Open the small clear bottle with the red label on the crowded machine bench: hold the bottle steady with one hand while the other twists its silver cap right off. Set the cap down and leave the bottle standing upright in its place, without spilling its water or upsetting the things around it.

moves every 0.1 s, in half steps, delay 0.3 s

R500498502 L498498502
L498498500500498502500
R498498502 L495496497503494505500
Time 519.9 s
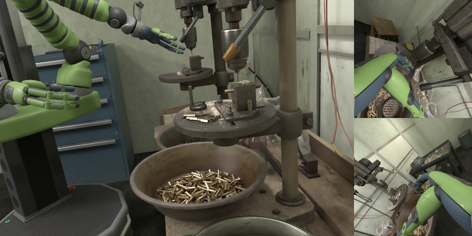C517 R431531438590527534534505406118t515472641i523610644m506610644e325437456 L499518560585542467485460410118t515527641i523390644m506390644e364444539

R498498502 L488494492505486513500
L480490484509478523500
L473488473510472535500
L467486462510468547500m500501500
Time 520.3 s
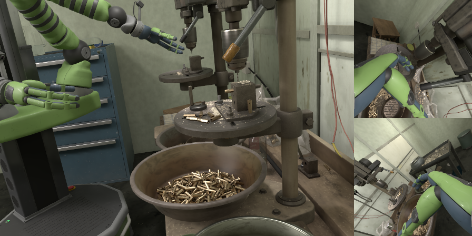C517 R431531438590526534534505406118t515472641i523610644m506610644e325437456 L499518560584544469488460409118t515527641i523390644m506390644e363445538

L465490453506470556500t500495502i500506500m500506500
L465494442500474564500t500489502i500512500m500512500
L469502435488486566500t500489502i500512500m500512500
L474512428476496567500t500492503i500512500m500512500
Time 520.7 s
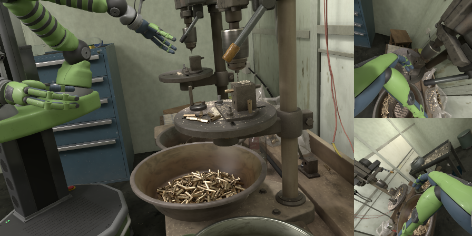C517 R431531437590526534534505406118t515472641i523610644m506610644e325437456 L493517556577563486511466407118t515527641i523390644m506390644e360450534

L483522426465508561500t500495502i500505500m500505500
L491534422455518555500t500498501i500505500m500505500
L501544420446526543500t500496499i500502500m500502500
L509554420442532533500t500494502i500503500
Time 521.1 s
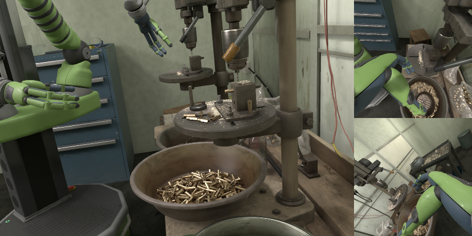C517 R431531437590526534534505406118t515472641i523610644m506610644e325437456 L486520542545588484532467411094t515515645i523406644m506406644e376441539

L519564418439536520500t500481503i499511499m500505499
L531574417438540508500t500497499i500501500m500501500
L541582417439542493500t500492500i500506500m500504500
L554590420444544480500t500507496i501494501m500498501
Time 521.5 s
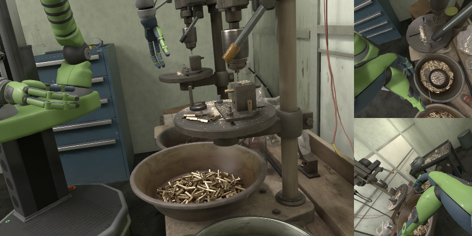C517 R431531438590526534534505406118t515472641i523610644m506610644e325437456 L485528528522587455529450418086t515509647i523409644m506408644e390433549

L563594426453542465500t500505497i500495500m500498500
L571594435465538455500
L573586449478532448500
L568572464491524449500
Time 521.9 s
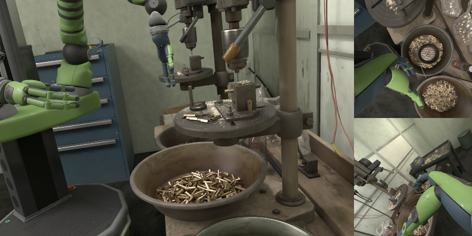C517 R431531438590527534534505406118t515472641i523610644m506610644e325437456 L492541511509565425508424435080t515506645i523412644m506411644e409430560

L560562474497520449500
L555556480504516452500
L552554486508512451500
L553550488511510450500
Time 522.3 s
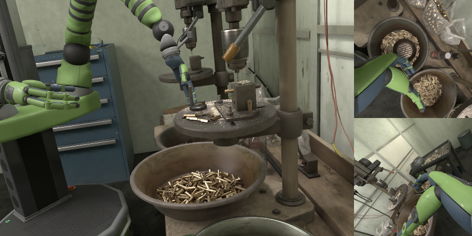C517 R431531438590527534534505406118t515472641i523610644m506610644e325437456 L505556501510552415470420447086t515509643i523408644m506409644e432437565

L557548491516510445500
L563548490521510440500e567568489
L563548490526508435500
L561550490530506434500
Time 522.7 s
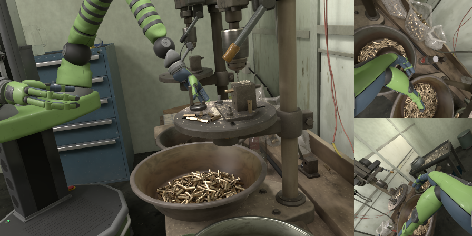C517 R431531438590527534534505406118t515472641i523610644m506610644e325437456 L514565499517553417448433447086t515509643i523408644m506409644e445443572

L558548495535502435500
L559546497537500436500
L553542500536498441500
L548538504535498445500
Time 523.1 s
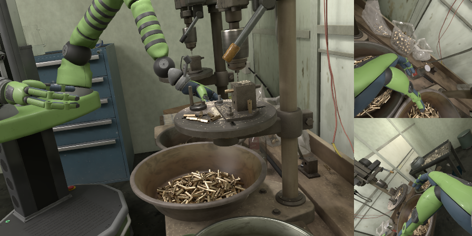C517 R431531438590527534534505406118t515472641i523610644m506610644e325437456 L526574497534556425426466442086t515509643i523408644m506409644e454454567

L540530503530496452500
L531524503526496461500
L521516501518496471500
L513510503512496481500
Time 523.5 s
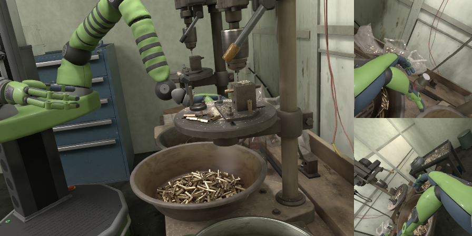C517 R431531438590527534534505406118t515472641i523610644m506610644e325437456 L537582498555556438422510438086t515509643i523408644m506409644e454472547

L507504503
hold
hold
hold
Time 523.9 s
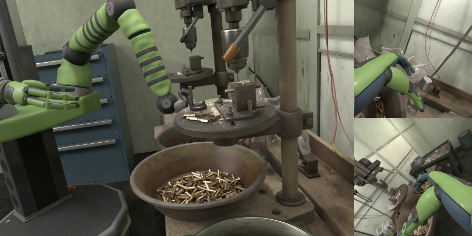C517 R431531438590527534534505406118t515472641i523610644m506610644e325437456 L540584498564553444425525439086t515509643i523408644m506409644e453479541

hold
hold
hold
L498498502
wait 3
L505508497
L514520491
L525538484
L534548478
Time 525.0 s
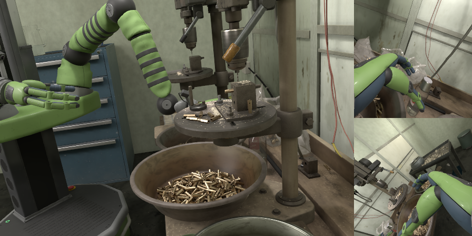C517 R431531438590527534534505406118t515472641i523610644m506610644e325437456 L541584499564553445426526438086t515509643i523408644m506409644e453480541

L539556475
L539558475
L536558476
L532554478
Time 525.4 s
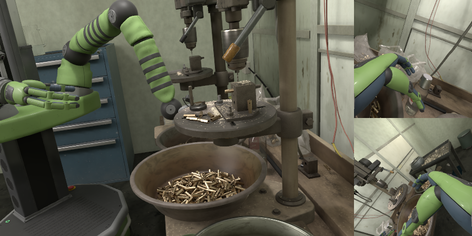C517 R431531438590527534534505406118t515472641i523610644m506610644e325437456 L544590496564553445426526438086t515509643i523408644m506409644e455486539

L524546480
L521536483
L514524489
L508516492
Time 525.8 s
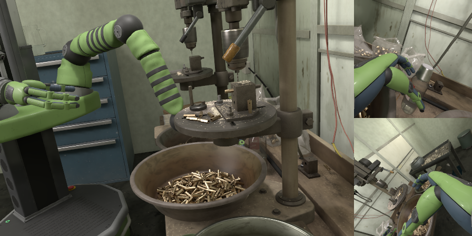C517 R431531438590527534534505406118t515472641i523610644m506610644e325437456 L551600492564553445426526438086t515509643i523408644m506409644e457499538

hold
hold
hold
Lt500499500i500503500m500503500
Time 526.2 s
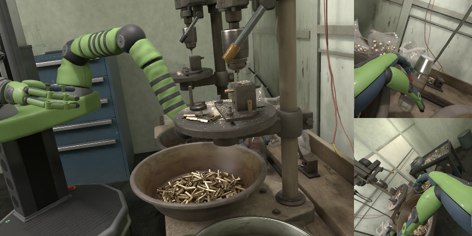C517 R431531438590527534534505406118t515472641i523610644m506610644e325437456 L554606489564553445426526438086t515509643i523408644m506409644e458507537

Lt500497500i500505500m500505500
Lt500496500i500505500m500505500
Lt500496501i500505500m500505500
Lt500495501i500505500m500505500
Lt500495501i500505500m500505500
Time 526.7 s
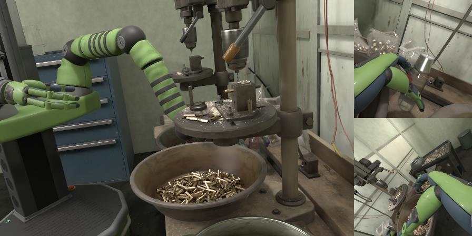C517 R431531438590527534534505406118t515472641i523610644m506610644e325437456 L554606489564553445426526438080t515507643i523412644m506412644e458507537

Lt500499500i500505500m500505500
Lt500502500i500505500m500505500
Li501500500m500505500
Li500499500m500505500
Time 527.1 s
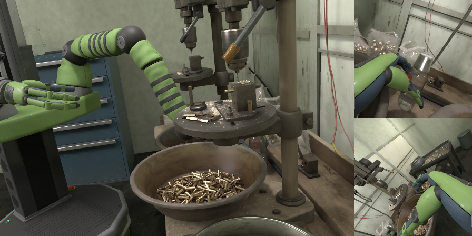C517 R431531438590527534534505406118t515472641i523610644m506610644e325437456 L554606489564553445426526438068t515502645i523418644m506419644e458507537

Lm500505500
Lt500487503i499510499m500504499
Lt501470504i499520496m500508497
Lt501457503i498526493m500512496
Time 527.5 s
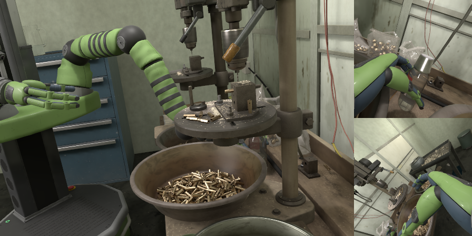C517 R431531438590527534534505406118t515472641i523610644m506610644e325437456 L554606489564553445426526438068t515505644i523419644m506424644e458507537

Lm500514495
Lt502462501i498529492m500518495
Lm500519494
hold
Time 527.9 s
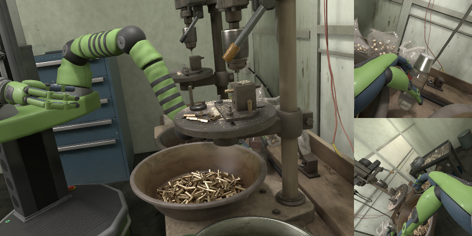C517 R431531438590527534534505406118t515472641i523610644m506610644e325437456 L554606489564553445426526438057t514495647i523423644m506424644e458507537

hold
Rt500503501i500497500m500497500 L498492502
Rt500508502i500492500m500492500 L498484500t504466500i496529491
Rt500510502i500488500m500488500 L500466500
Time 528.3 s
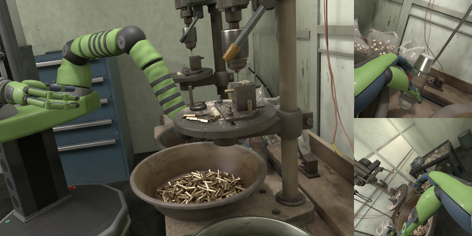C517 R431531438590527534534505406118t515472641i523610644m506610644e325437456 L554606489564553445426526438054t513492648i524423644m507424644e458507537

Rt500510503i500488500m500488500 L500448500
Rt500511501i500488500m500488500 L500430502
Rt500510500i500488500m500488500 L497414503t505467500
Ri500489500m500489500 L490392502500504500500e482406510
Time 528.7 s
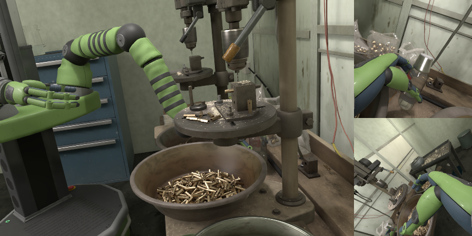C517 R431531438590527534534505406104t515481643i523600644m506600644e325437456 L554603489564553445426526438054t514492648i523423644m506424644e458505537

Rt500505500i500495500m500495500 L480374504500508500500
Rt500503498i500497500m500497500 L456368497500514500500
Rt500508499 L431376493500520500500
R502500502497504503500t500504501i500493499m500496499 L405394480500528500500
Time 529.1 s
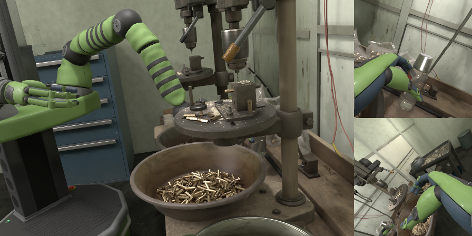C517 R431531438590526534534505406082t515489646i523585644m506586644e325437456 L554588489564553444425526439054t516492648i523423644m506424644e457493539

R505500503495508507500t500498499i500499500m500499500 L387410472500534500500
R512502508491514514500t500502500i500501500 L375430464500536500500
R519502510486518520500 L370446459500538500500
R523504511483522526500 L367460454500540500500
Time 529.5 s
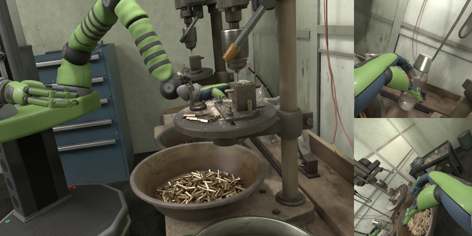C517 R432531437590528532532505405071t515496645i523580643m506582643e326437457 L538566486554553435417526452054t516492648i523423644m506424644e449466546

R525504509480526531500i500501500 L366470450500540500500t502467499m499517494
R524500507479528533500 L365478448500540500500
R524496507479528533500 L367486444500542500500
R524494505479528533500 L368492441498542500500e476484495
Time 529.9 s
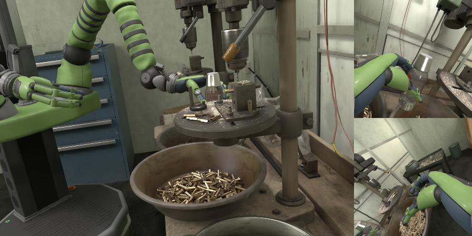C517 R435533438588543518520500402070t515498645i523583644m506583644e330433464 L515558477538553424408526472054t516493648i523423644m506424644e443455550

R523492503479528533500 L368498439498542500500t503466501m500517495e477492487
R520488500477528534500 L369504435500542500500
R520482498477528536500 L372508432500542500500
R517476492476528538500 L375514428500542500500
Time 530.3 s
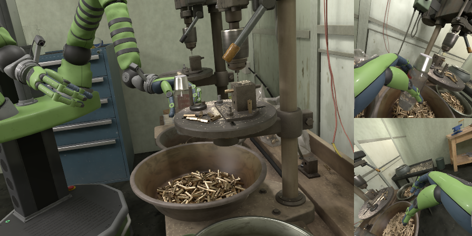C517 R439534437581559500507491401070t515499645i523583644m506583644e335430472 L494557468521553418404526492056t515494647i523423644m505424644e439452550

R515468486474528541500 L377518425500544502500
R510460479473530545500 L380524420500544500500e487528462
R504452472472530547500 L385528415500544500500e488538456
R494446462474530549500 L391534408498544500500e491548449
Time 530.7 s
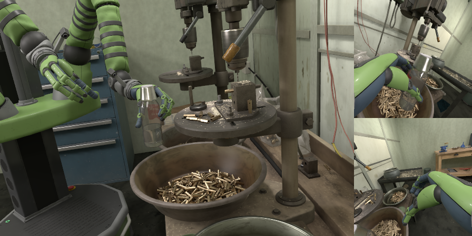C517 R441531435565573479494477403070t515499645i523583644m506583644e343428484 L471559456501553415405526516054t515493648i523423644m505424644e436452546

R486446454476532548500 L399540404498542500500
R481462451483538545500 L413546403500540500500
R481484451493544541500 L428546406500536500500
R485516460504548534500 L449544417500530500500
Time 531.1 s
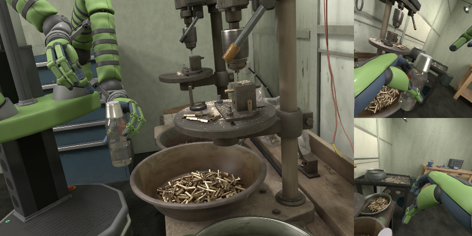C517 R441524428538582457486459410070t515499645i523583644m506583644e350428492 L450564441478553418412526540054t515493648i523423644m505424645e434458539

R491544471510552528500 L466536430500524500500t502468500i498529492
R501564485515550523500 L480528449500516500500
R507574494518548518500 L490516465500510500500e500534482
R510570500517540513500 L495508485
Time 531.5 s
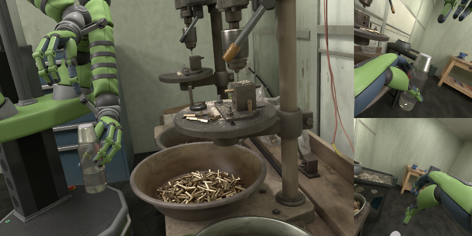C517 R436522420506586449474452416070t515499645i523583644m506583644e360433494 L437572425462553425423526558055t515493648i523423644m505424645e434469531

R509560502516532509500
R507542503512522506500 L498498500
R505528503507514505500
hold
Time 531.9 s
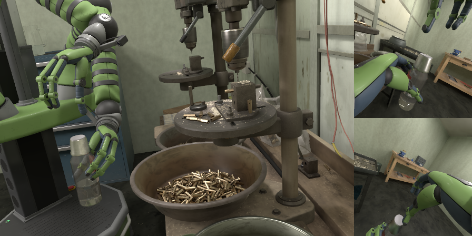C517 R436535419484590460457457421070t515499645i523583644m506583644e376446491 L434576419457553427426526562055t514493647i523423645m505424645e434476528

hold
hold
hold
hold
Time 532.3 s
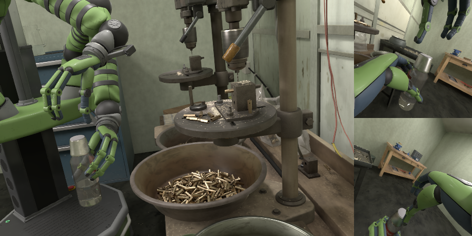C517 R437540419478591465451459423070t515499645i523583644m506583644e381453489 L434576419457553427426526562055t514493647i523423645m505424645e434476527

hold
hold
R497496503 Lt503469500m500517495
hold
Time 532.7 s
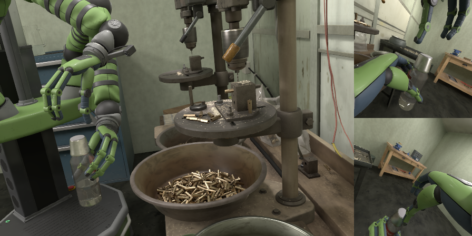C517 R437540419478591465451459423070t515499645i523583644m506583644e381453489 L434576419457553427426526562055t514493647i523423645m505424645e434476527

hold
hold
hold
R500508502t500505501i500495500m500495500
R498520502
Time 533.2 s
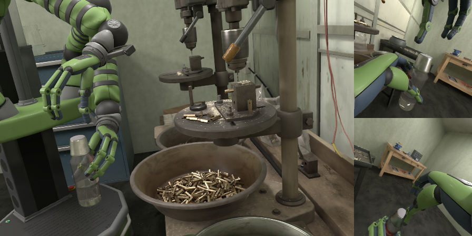C517 R436540419478591465451459423070t515499645i523583644m506583644e381453489 L434576419457553427426526562056t514495647i523423645m506425645e434476527

R498538502i500495500m500495500
R498550502t500509501i500495499m500497499
R498554502t500501500i500499500m500499500
R498552502
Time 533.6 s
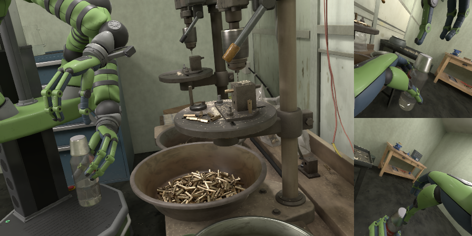C517 R436542419478591465451459423062t515503645i523579644m506579644e382454488 L434576419457553427426526562056t514495647i523423645m506425645e434476527

R498544502e518524500
R498534502e517520502
R498524502
R498514502
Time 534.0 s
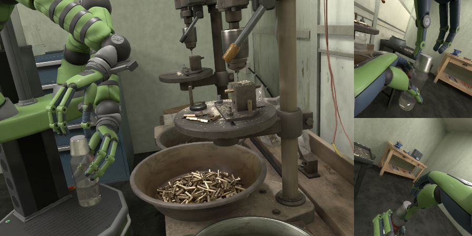C517 R436551420478591465451459423058t515505646i523577644m506577644e385459488 L434576419457553427426526562056t514495647i523423645m506425645e434476527

Lt504468501m500516495
hold
hold
Rt500505500i500495500m500495500
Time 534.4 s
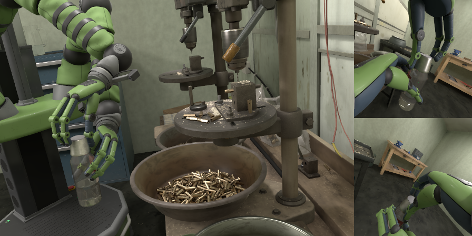C517 R436555420478591465451459423058t515504646i523577644m506578644e387460488 L434576419457553427426526562056t514495647i523423645m506425645e434476527

hold
Rt500505500i500495500m500495500
Rt499505500i500495500m500495500
Rt499505500i500495500m500495500
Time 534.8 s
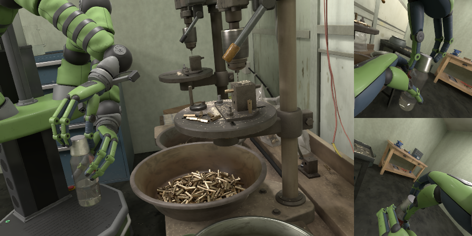C517 R436556420478591465451459423053t515507646i523575644m506575644e387460488 L434576419457553427426526562057t515495647i523423645m506425645e434476527

Rt499500500i500500501m500495500
Rt500507501i499496499m500498499
Rt501524501i498486496m500493497
Rt502541499i498477492m500489496 L500498500498502500500
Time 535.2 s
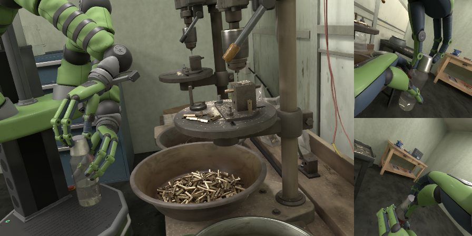C517 R436556420478591465451459423043t515513646i523571644m506570644e387460488 L434576419457553427426526562057t515495647i523423645m506425645e434476527

Rt503544497i498475491m500487495
Rt503544496i497474490m500486495 L500498502
R498498498500500500500
hold
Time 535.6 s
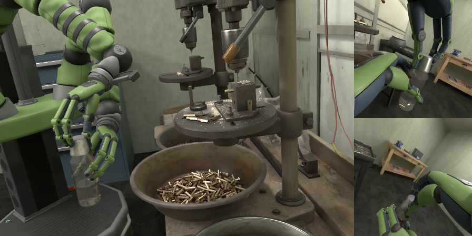C517 R437556420478591465451459423038t515516647i523570644m506569644e387460488 L434576419457553427427526563057t516495647i523423645m506425645e434476527

hold
R496498501500496500500
R497498503500488500500
R495498503498476500500
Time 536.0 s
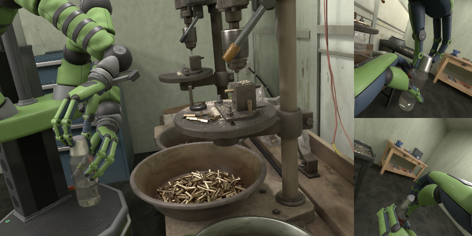C517 R437556420478591466451460423038t514516647i523569644m506569643e387460488 L434576419457553427427526563057t516495647i523423645m506425645e434476527

R495498503498464500500
R492498502498450500500
R490498502498436500500
R488498503498424500500 Lt499468501i498528492m500515496
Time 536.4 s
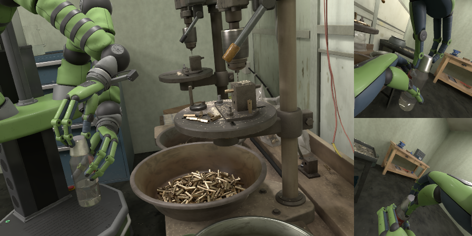C517 R437556420481592464457460419038t516516647i522570644m506568643e384456489 L434576419457553427426526562057t517495647i523423645m506425645e434476527

R486498503498416500500t496543496m500489496
R486498501500414502500
R486500501500414502500t491543496m501489497
R486500501500418502500 Lt497468501
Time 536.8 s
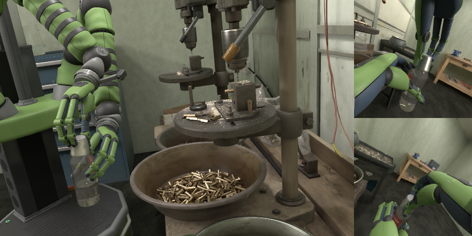C517 R436555420493591460483459410038t522516647i521570644m505567642e378449490 L434576419457553426426526562057t519496647i522423645m505425645e434476527

R488500501498422500500t489543496
R487500499498426500500t496542497i499475491m501486495
R489498496500428500500t503541497m500483494
R490498494500428500500
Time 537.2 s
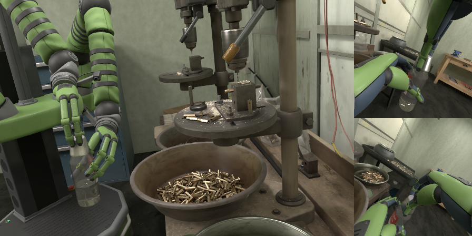C517 R436555420514592462532460414038t514517646i522569643m506570644e363438485 L434576419457553426426526562057t515495647i523423645m506424645e434476527

R490498494500430498500t508542497i496478492m499483493 L501496504500500500500
R492498494500432498500
R492498494500434498500t509542497
R494496493500438498500
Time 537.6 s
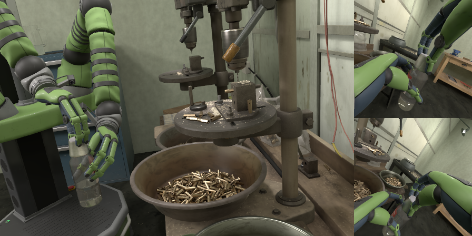C517 R435556420528592472565460435037t508517646i525567643m507571645e350437470 L434576419457553427427526563056t514495647i523423645m506424646e434476527

R494496493500442498500
R496496493500448498500
R496496493500452500500
R498496492500456498500t507543497
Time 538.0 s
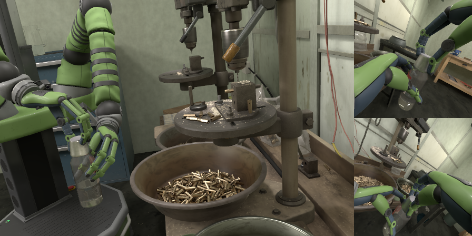C517 R435556420536591483582460460038t512516646i524567643m506570644e339439459 L435576419457553427426526562056t513495647i523423645m506424646e434476527

R498496492500458498500 Lt504469502i497528492m500516495
R500496492500460498500e476540458
R501496494500458498500e500530473
R503496495500450498500e530524487 Lt504470500m500517494
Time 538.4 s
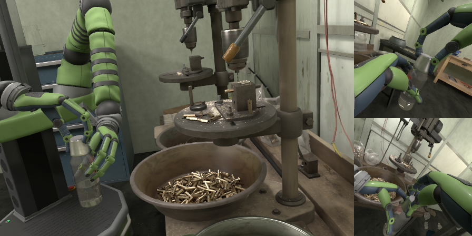C517 R434555419540592494590460485038t513516646i523567643m506570644e328446447 L435576419457553427426526562056t513495647i523423645m506424646e434476527

R503496495500436498500
R505498493500424498500
R505500493500416500500 L497498503
R505500495500412500500
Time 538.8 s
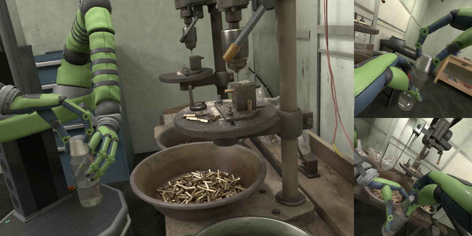C517 R434555418541591505590459512038t515515647i523567643m506569644e328452441 L435576419457553427426526562055t514493647i522423645m506424646e435476527

R505498495500410500500
R507498496500410500500
R507498496500412500500
R508500498500422500500
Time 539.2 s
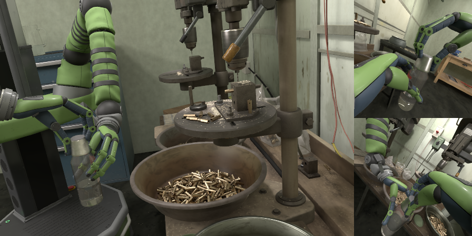C517 R435555417535591521577459548038t515515647i523567643m506569644e337460438 L435576419457553427426526562056t514494647i522422645m506424645e435476527

R504500501500440500500
R503498503500462500500
R501498504500480500500
hold
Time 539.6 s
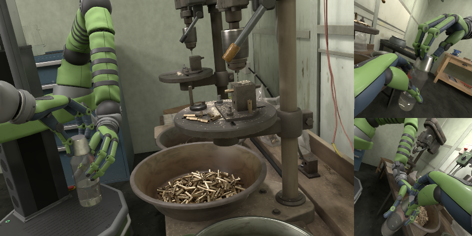C517 R435555417520591536544459580038t515516647i523567643m506569644e353478435 L435576419457553427426526562056t514494647i522423645m506424645e434476527

hold
hold
Rt503535499i498482495m500488496 Lm500516495
Rt501513501i499493499m500495499 Lt504474502i498524494m500514496
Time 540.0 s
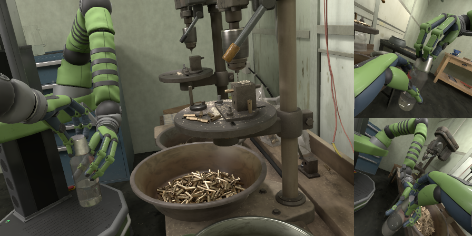C517 R435555417513591538530460586038t515516647i523567643m506569644e360487435 L434576419457553427426526562056t514495647i522423645m506425645e434476527

Rt500499500i500501500m500501500 Lt503477502i498521495m501513496
Rt500499500 Lt503479501i498520495m501512496
R499498504500502500500t500499500i500501500m500502500 Lt503481501m500511496
R499498504500504500500t500499500i500502500m500502500 Lt502482502i499519496m500511497
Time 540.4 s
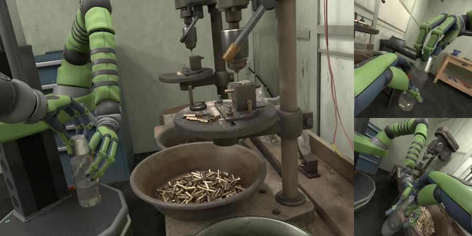C517 R435555417513591538530460586039t516515647i524568643m506569644e360487435 L434576419457553427426526562056t514494647i522423645m505425645e434476527

R498498502500512500500t500495500i500505500m500505500 Lt502481502i499518496m500510497
R497498503500524500500t500492499i500506500m500505499 Lt502482502
R493498506500544500500t500494499i500503500m500502499 Li498517496
R491496506500564498500t500498499e418404500 Lt502483502m500509497
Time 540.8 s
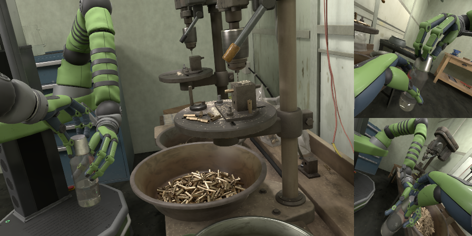C517 R435555417514591538531459586045t515512646i524571643m506572644e359486435 L434576419457553427426526563058t515496647i523423645m506425645e434476527

R492494508500582498500e402388510
R492494510500592498500e398386521
R490494512500598500500e402394530
R493496514500598500500e409408533
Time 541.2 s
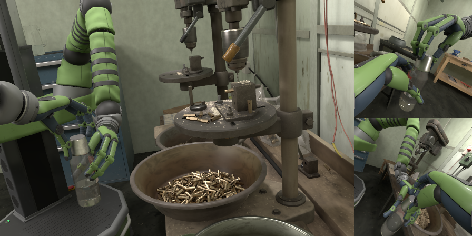C517 R435555417524591533553459574054t515507646i524575643m506575643e347471435 L434576419457553427426526563058t515497646i522423645m506425645e434476527

R492498512500596500500e411434524
R492498512498578500500e425458513
R492500512498562502500e442478505
R496498511500548502500e462488502
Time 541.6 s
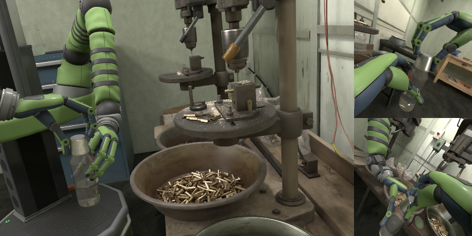C517 R435555418539591515585458533053t515508646i524575643m506575643e331454440 L434576419457553427426526563058t515497646i522423645m506425645e435476527

R498498511500540502500e478492503
R498498509500536500500
R498498509500534500500
R502498508500538500500 Lt500483502i499516496
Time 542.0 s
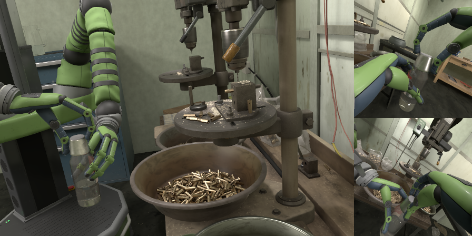C517 R435555418541591501591459502053t515508646i524575643m506575643e323451441 L434576419457553427426526563058t515497646i522423645m506425645e435476527

R502496508500542500500
R501496506498548500500
R501498506498552500500
R503496505498558500500
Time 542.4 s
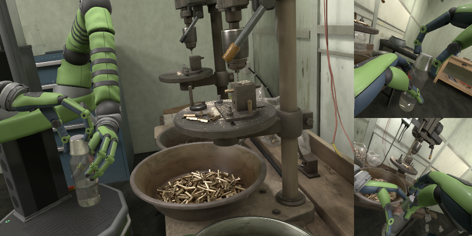C517 R434555419540591493590459483053t515508646i524575643m506575643e325447446 L434576419457553427426526563058t515497646i522423645m506425645e435476527

R503496505498564500500
R504496507498568500500
R504498507498570502500
R506496507498572502500
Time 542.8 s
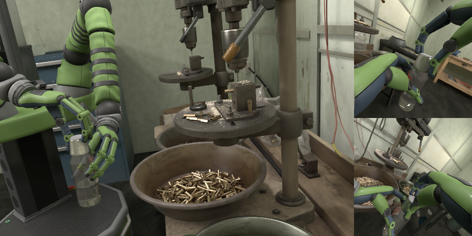C517 R435555419536591480579459454053t515508646i524575643m506575643e340439461 L434576419457553427426526563058t514497646i522423645m506425645e435476527

R508496506498574500500
R510496506498576500500
R510496506498578500500e583528557
R512496506498584500500e580542537
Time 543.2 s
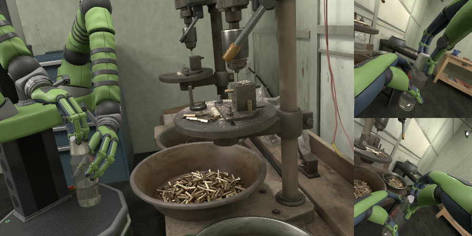C517 R435555419526591469558460429053t515508646i524575643m506575643e351437472 L434576419457553427426526563058t514497646i522423645m506425645e434476527

R513498505500592500500e582558517
R513500503500606500500e594580506
R513500503500610500500t499500500i500497500m500497500
R512502506502594502500t499500500i500495500m500496500
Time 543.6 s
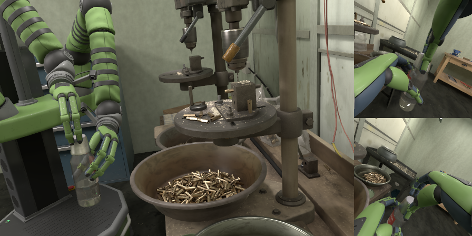C517 R435554419510591460520459411053t515508646i524575643m506575643e365440483 L434576419457553427426526563058t514497646i522423645m506425645e435476527

R509502504502568500500m500496500
R504502501500538500500t501500500i500496500m500496500
R500500502i500496500m500496500
Ri500496500m500496500
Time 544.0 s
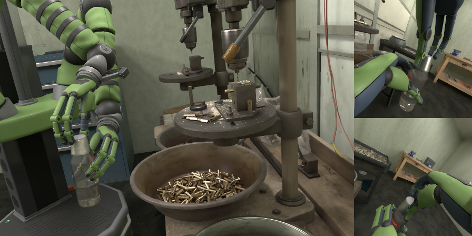C517 R436554419485591462466459415051t514507646i524572643m506573643e380454484 L435576419457553427426526563058t514497646i522423645m506424645e435476527

Ri500496500m500496500
Ri499501500m500496500 Lt503483501
Rm500496500
R498498500500492500500m500496500
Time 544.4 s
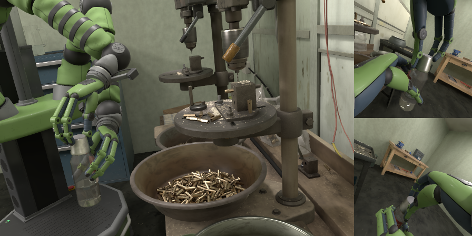C517 R436554420479591465453459422045t515507646i524567644m506567643e384459483 L434576419457553427426526563058t514497646i523423645m506424645e434476527

R497498503500482500500t500505501i500496499m500499500
R494496501500458500500t500515502i499490498m500497499
R490496502500432500500t501524502i499485496m500495497
R488496503500412500500t500524501i498485495m500493497
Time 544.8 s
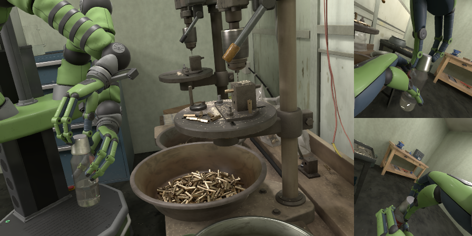C517 R436554420479591465453459421044t515507646i523568644m506564643e384459483 L434576419457553427426526563060t515498645i523423645m506424645e435476527

R484498503500402500500t501524501i498484495m500492497
R484498503500404500500
R486500503500410500500
R486500501500416500500
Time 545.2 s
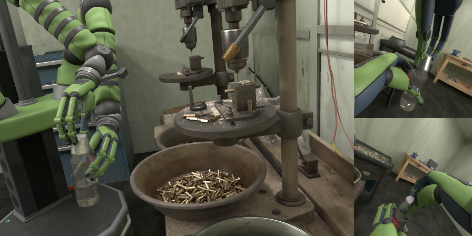C517 R436554419492591460482459411038t515511647i523566644m506563643e376449484 L434576419457553427426526563060t516498646i522422645m506424645e434476527

R487500499500420500500
R489498496500424500500
R491498496502428498500
R491498496502430498500
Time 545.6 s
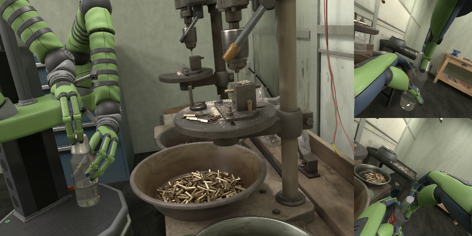C517 R436554420514591461532459414038t515512647i523566644m506563643e361439480 L434576419457553427426526562060t515497645i523422645m506424645e434476527

R491498496500432498500
R493498495500434498500
R495496495500438498500
R494496493500442498500
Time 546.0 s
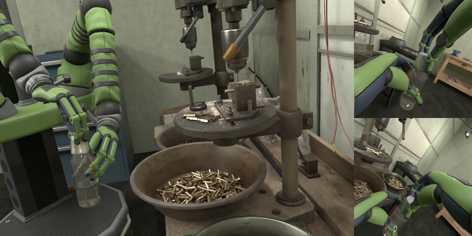C517 R435554420529592472565460436038t515512647i523566644m506564643e347437468 L434576419457553427426527562060t514497645i523422645m506424645e434476527

R494496493500446498500
R496496493500450498500
R499498494502456498500 Lt505483502
R499498496502460500500e424570419
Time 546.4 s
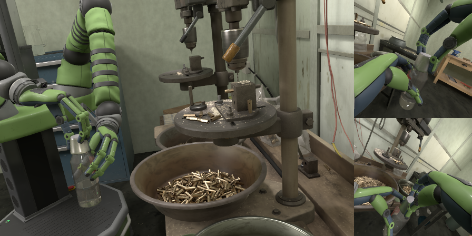C517 R435554419537592484584460464038t514512647i523566644m506564644e334440455 L434576419457553427426527562060t513498645i523423645m506424645e434476527

R499496494500466498500
R498494492500472498500e454554449
R501494494499472496500e490528476
R503496495502466498500
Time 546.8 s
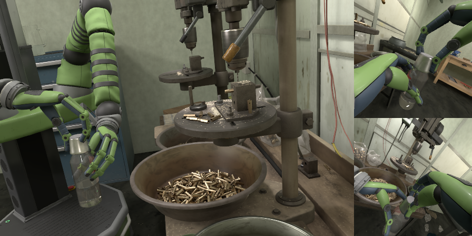C517 R434554419540592495591460488038t514512647i523566644m506564644e322449443 L434576420457553427427527562060t513498645i523423645m506424645e434476527

R502498498502458498500
R501498496500442500500
R503498493500426500500
R503498493500410500500
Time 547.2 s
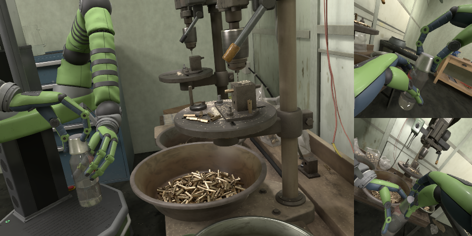C517 R435554418541591503591459507038t514512647i523566644m506564644e320455437 L435576419457553427426527562060t515498645i523423645m506424645e435476527

R503498493500402500500
R505500495498402500500
R505500495498406500500t503523501i498483494e622612485
R505500497500420500500e621606502
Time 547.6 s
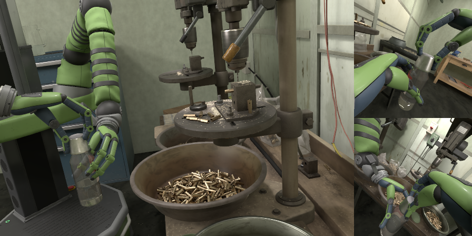C517 R435554417537591518582459540038t514512647i523566644m506563644e329459436 L435576419457553427426527562060t515498645i523423645m506424645e434476527

R504498499500438500500
R502496502500460500500
R503492503
R501488504500492500500
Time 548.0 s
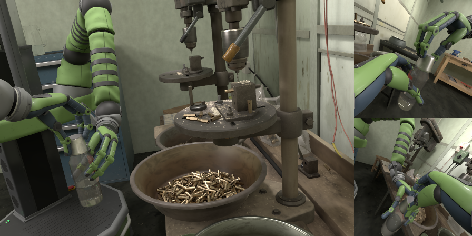C517 R435554417520591536546459579038t515512647i523566644m506563643e352480433 L434576419457553427426526562060t516498645i523423645m506424645e434476527

R500484502t502519501i498485495m500494498
R500484502t502514501i499488496m500495498 L500498502
hold
Rm500495499
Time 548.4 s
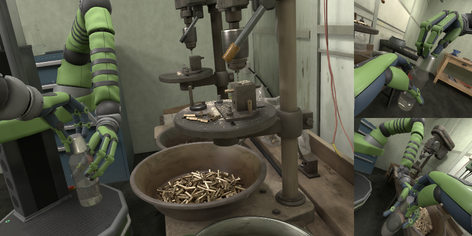C517 R435553417515591538535459584038t515512647i523566644m506563643e356483434 L434576419457553427427526563060t516498645i523423645m506424645e434476527

Ri498488497
hold
hold
hold
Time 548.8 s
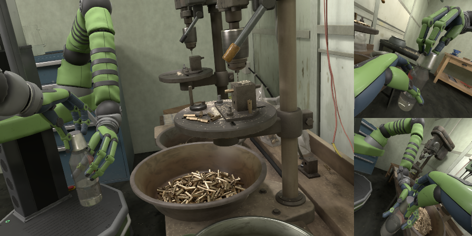C517 R435551417515591538535459585039t515511646i523566644m506563643e356483434 L434576419457553427427526563060t516498645i523423645m506424645e434476527

hold
R499498504
hold
R499496504
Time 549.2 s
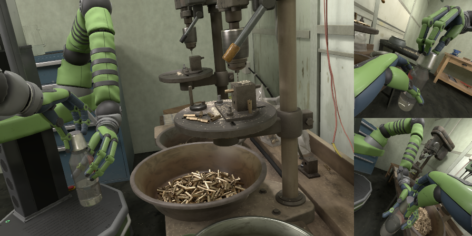C517 R435551417515591538535459585039t515511646i523566644m505563644e356483434 L434576419457553427426526563060t516498645i523423645m506424645e434476527

hold
Lt501482503
hold
hold
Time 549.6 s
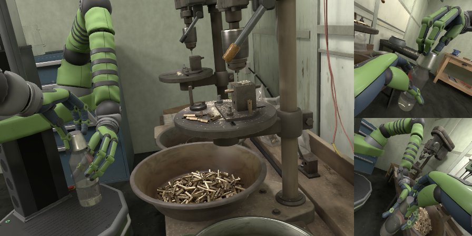C517 R435551417515591538535459584039t515511646i523566644m505563644e356483434 L434576419457553427427526563060t516498645i523423645m506424645e434476527

R498492502
R498482502
R498466502
R499452504
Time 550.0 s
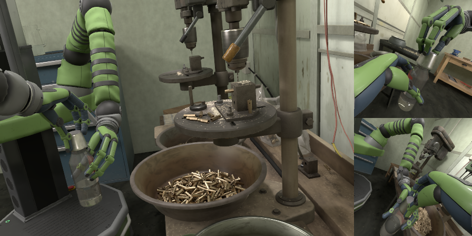C517 R435551417515591538535459584039t515511646i523566644m505563644e356482434 L434576419457553427427526563059t516497646i523423645m506424645e434476527

R501444504t500515501
R501440504 L501496504
R500444502 L507490511500496500500
R499448504 L513482524500488500500t500483502
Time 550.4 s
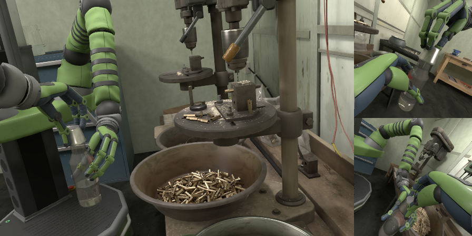C517 R435547417515591538535459585039t516511646i523566644m505563644e356480435 L434576419457553427426526563059t516497646i523423645m506424645e434476527

R497466513500502498500 L530468544500478500500
R495484526499504496500 L547456563500466500500
R493506551499510494500 L565444582500456500500e481430533
R490522576498516492500 L576438594500450500500e477426536
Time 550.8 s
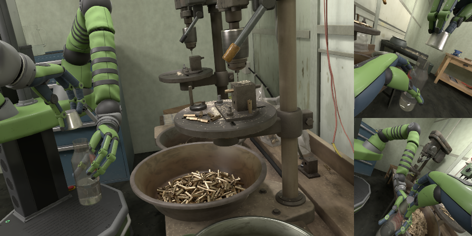C517 R435538417515591538535459585039t515511646i523566644m505563644e355477436 L435575421458553426425526561059t516497646i523423645m506425645e434475528

R490540603500520490500t502517502i499487496 L587440597500448500500
R490554621500520490500t502521502i498485495m501494498 L593444596500448498500
R495564634500520490500t502523501i498483494m500493497 L599452593500448500500
R498564640500518490500m500493497e467460518 L604456589500448500500
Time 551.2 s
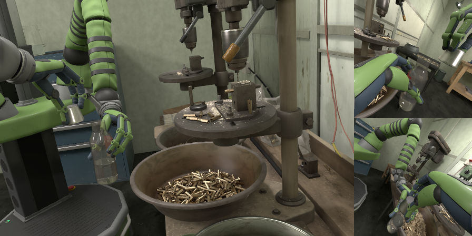C517 R434538426521591536539458582039t515511646i523566644m505563644e347463440 L448565434480553418411526539059t515497646i523423645m506424645e431460535

R504562645500516492500e478474513 L610462588500450500500
R508562646501514494500e491490506 L614468587500452500500
R514562644501512494500 L619474584500454500500
R518560644501510494500 L620482580500456500500
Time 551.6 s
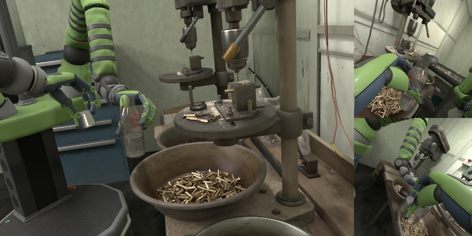C517 R434548445530589533545456578038t515511646i523565644m506563644e342456443 L464558448502553415404526514059t515497646i523423645m506424645e430454541

R520558645501508496500 L623490575500458498500
R524556644502506498500 L624498571500460498500e521512503
R526550644502506498500 L628506568502462500500e526520498
R530546643 L629512563500464500500e532528495
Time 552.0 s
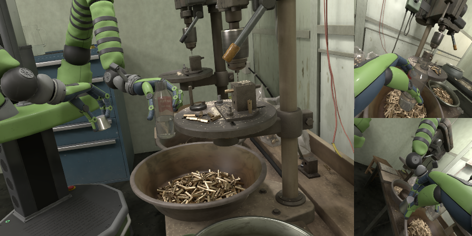C517 R437559470536588531549454574038t515512646i523565644m506563644e341455444 L486554462525553419404526487059t515497646i523423645m506424645e432450546

R532542644 L630522561500466500500
R534540644e562578484 L632530557500468500500
R536538644502500500500e570586491 L628542551500472500500
R538536641e579582507 L625552546500474498500
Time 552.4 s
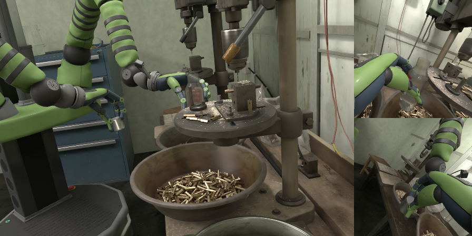C517 R442568494538587530551453572038t515512646i523565644m506563644e348461442 L509555474543553427410526466059t515497646i523423645m506424645e436452547

R540536643502498502500e594564534 L620568541500476498500
R542538642502496502500e607546564 L615580536500478500500
R544540640502496502500 L598598527500482500500
R545540637503496503500 L580612517500484500500
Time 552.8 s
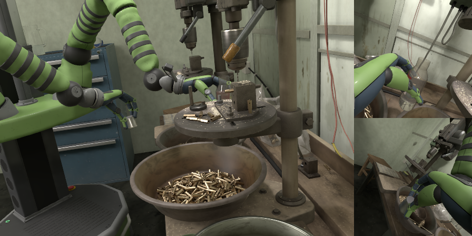C517 R449575519538587531551452571038t515512646i523565644m506563644e360475441 L532562484555553436417526450059t515497646i523423645m506424645e445462545

R547542637501496504500 L549618508
R549544637501494506500 L522612499500492498500
R549548635501494506500 L505596497
R548552631501494506500 L498580498
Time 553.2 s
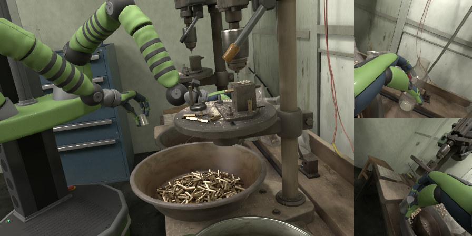C517 R457583546535587533550452572038t515512646i523565644m506563644e383483458 L553581489563553443424526440059t515497646i523423645m506424645e455486540

R546558621500496508500 L498560500500500500500
R541564608500498508500 L496546501
R530566581498500509500 L498532500
R520564555498502509500t503523501 L498520500
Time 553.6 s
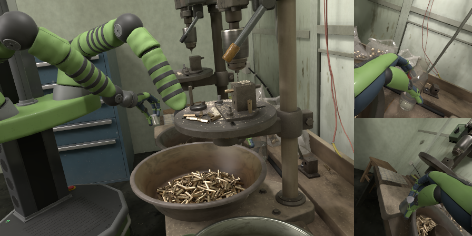C517 R465591567531588535550454574038t515512646i523565644m506563644e394490471 L555596489564553445426526438059t515497646i523423645m506424645e457498538

R510550528497502507500
R503536514499502504500t503520502i498484495m500494498
R499520504498502502500t502515502i498487496m500496499
L498496498
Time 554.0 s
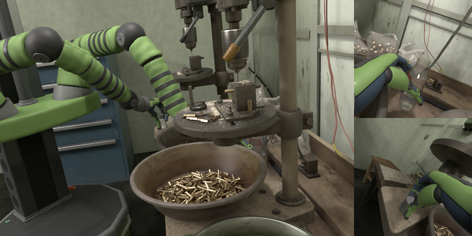C517 R471602582525590534552457574038t515512646i523566644m506563644e402501485 L555603489564553444425526438059t515497646i523423645m506424645e458504537

hold
Rt501515501i498488496
hold
hold
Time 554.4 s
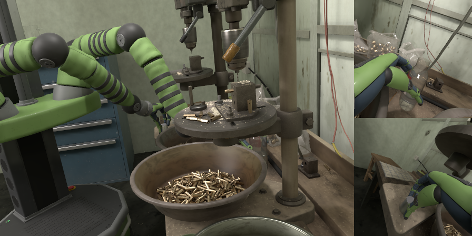C517 R471608584523591533553459574038t516511647i523566644m506563644e404505488 L555604489564553445426526438059t515497646i523423645m506424645e458505537

hold
hold
R498498498
R497498497 L496494499
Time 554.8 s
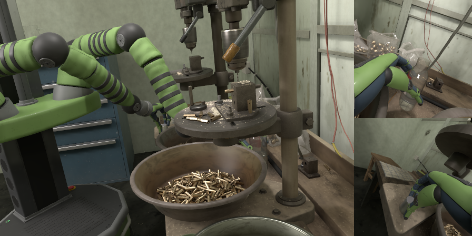C517 R471608584523591533553459574039t516511647i523566644m506563644e404505488 L555604489564553444426526438059t515497646i523423645m506424645e458505537

hold
hold
L498496500
hold
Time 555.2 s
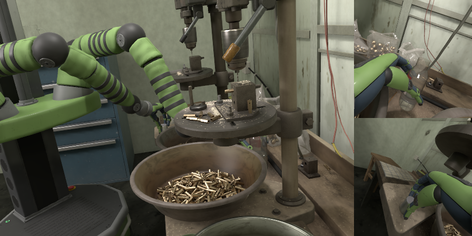C517 R471608584524591533553459574039t516511647i523566644m506563644e404505488 L554604489564553444425526438059t515497646i523423645m506424645e458505537

hold
hold
R498502500
R498506500
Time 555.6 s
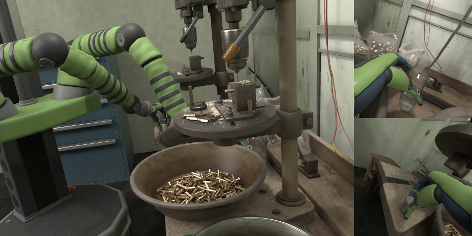C517 R471608584524591533553459574039t516511647i523566644m506563644e404505488 L554604489564553444425526438059t515497646i523423645m506424645e458505537

R496510501
R496510501
R496512501t500517501i499487496
R498496500t500519501i498485495m501495498
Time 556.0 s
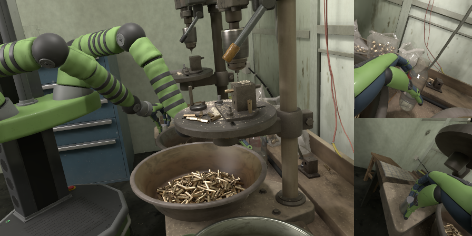C517 R471608584523591533553459574039t516511647i523566644m506563644e404505488 L554604489564553444425526438059t515497646i523423645m506424645e458505537

R498496498
Ri498485495
hold
hold
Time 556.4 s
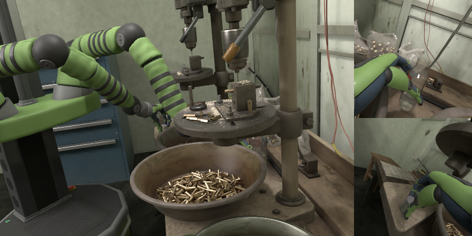C517 R471609584524591533554459574038t515511647i523566644m506563644e404506488 L554604489564553444426526438059t515497646i523423645m506424645e458505537

hold
R496498501t501509501i499493498m500497499 L498498500
Rt501500500i499500500m500499500 L498502500
Rt500499500i500501500m500501500 L498506500
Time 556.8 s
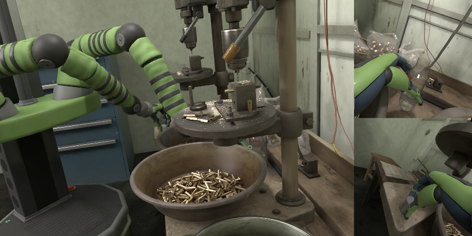C517 R471608584523591533553460574038t514511646i523566644m506563644e404505488 L554604489564553444426526438059t515497646i523423645m506424645e458505537

Rt500499500i500501500m500502500 L498508500
Rt500498500i500502500m500502500 L498508500
Rt500497500i500502500m500503500 L498508500
Rt500492499i500509499m500511499 L498508500
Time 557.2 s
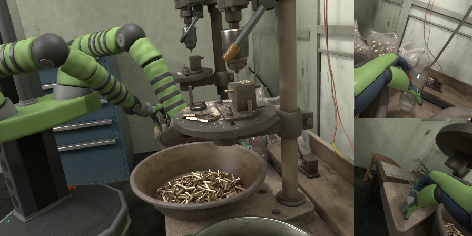C517 R471608584523591533554459574042t515509646i523568644m506564645e404505488 L554605489564553444425526438059t515497646i523423645m506424645e458506537

Rt500494499 L498508500
Rt500498500i500505500 L498496500
Rt500502500
hold
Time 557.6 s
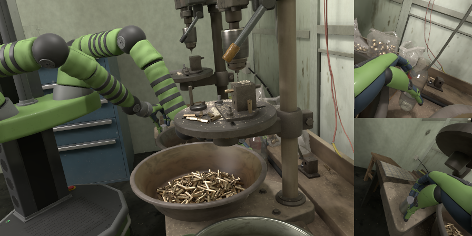C517 R471608584524591533553459574054t515504646i523574644m506572644e404505488 L555606489564553444426526438059t515497646i523423645m506424645e458507537

hold
hold
hold
R498492500 Lt501488502i499511498m500506499
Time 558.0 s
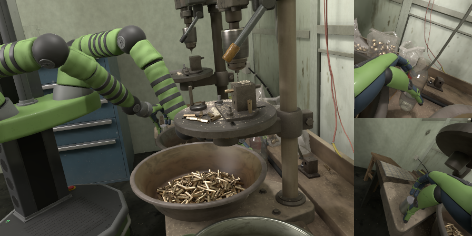C517 R471609584523591533553459574057t515504646i523576644m507576644e404505488 L555606489564553445426526438059t515497646i523423645m506424645e458507537

R496484499 L496496501t500497501i500503500m500502500
R491468498 Lt500501500i500499500m500499500
R487456495 Lt500501500i500499500m500499500
R475444489 Lt500501500i500498500m500498500
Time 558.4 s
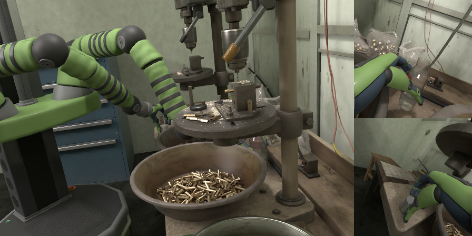C517 R471608584524591533553459574057t515505646i523576644m507576644e404505488 L554606489564553445426526438059t515497646i523423645m506424645e458507537

R457440483 Lt500501500i500498500m500498500
R430440471 Lt500506498i500492499m500492499
R405446460 L496496501t501513497i500488499m500486499
R393460454 L495490503t500514500m500488499
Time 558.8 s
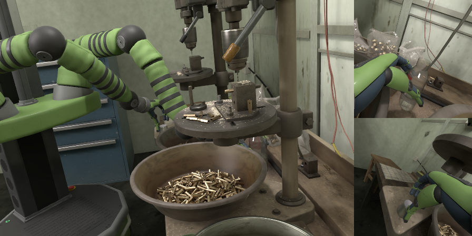C517 R469602583524591533553459574057t515505646i523576644m507576644e403498487 L554606489564553444425526438064t515500646i523420645m506422645e458506537

R396472456 L489482507t500506498m500493499
R416484465 L483468514t500500498
R441490476 L474452522
R468496487 L464432531
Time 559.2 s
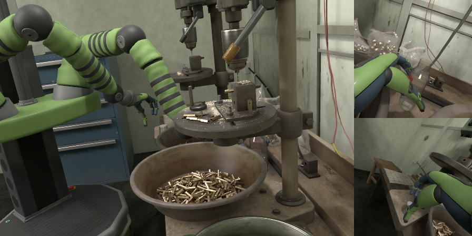C517 R453592576524591533553459574057t515505646i523576644m507576644e396480483 L554605489564553444426526438089t515512646i523408644m506408644e458505537

L455418537
L450410542
L446410543
L448418544
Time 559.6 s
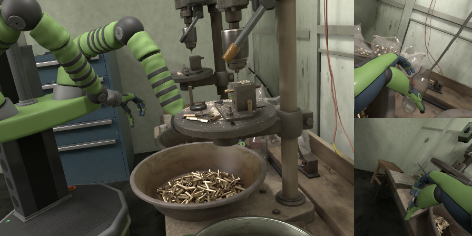C517 R444591572524591533553459574057t515505646i523576644m507576644e393476481 L550598492564553444425526438089t515511643i523408644m506407644e457497538

L453428539
L464446531
L474464520
L486480511
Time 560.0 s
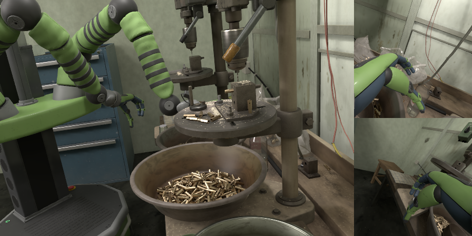C517 R444591572524591533553459574057t515505646i523576644m507576644e393476480 L541582501564553444426526438089t515511643i523408644m506407644e453476543

hold
hold
L498498500
hold
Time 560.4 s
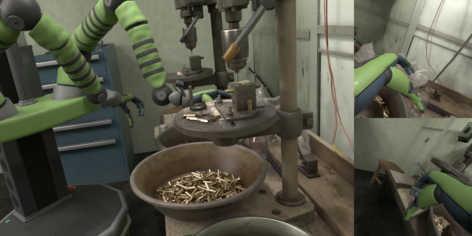C517 R444591572524591533553459574057t515505646i523576644m507576644e393476480 L537576504564553444425526438089t515511643i523408644m506407644e451471545

hold
hold
hold
hold
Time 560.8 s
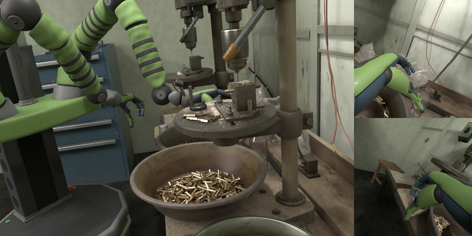C517 R444591572524591533553459574057t515505646i523576644m507576644e393476480 L537576504564553444425526438089t515511643i523408644m506407644e451470545

hold
hold
hold
hold
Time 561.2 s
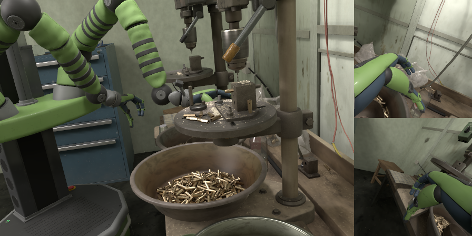C517 R444591572524591533553459574057t515505646i523576644m507576644e393476480 L537576504564553444425526438089t515511643i523408644m506407644e451470545

done
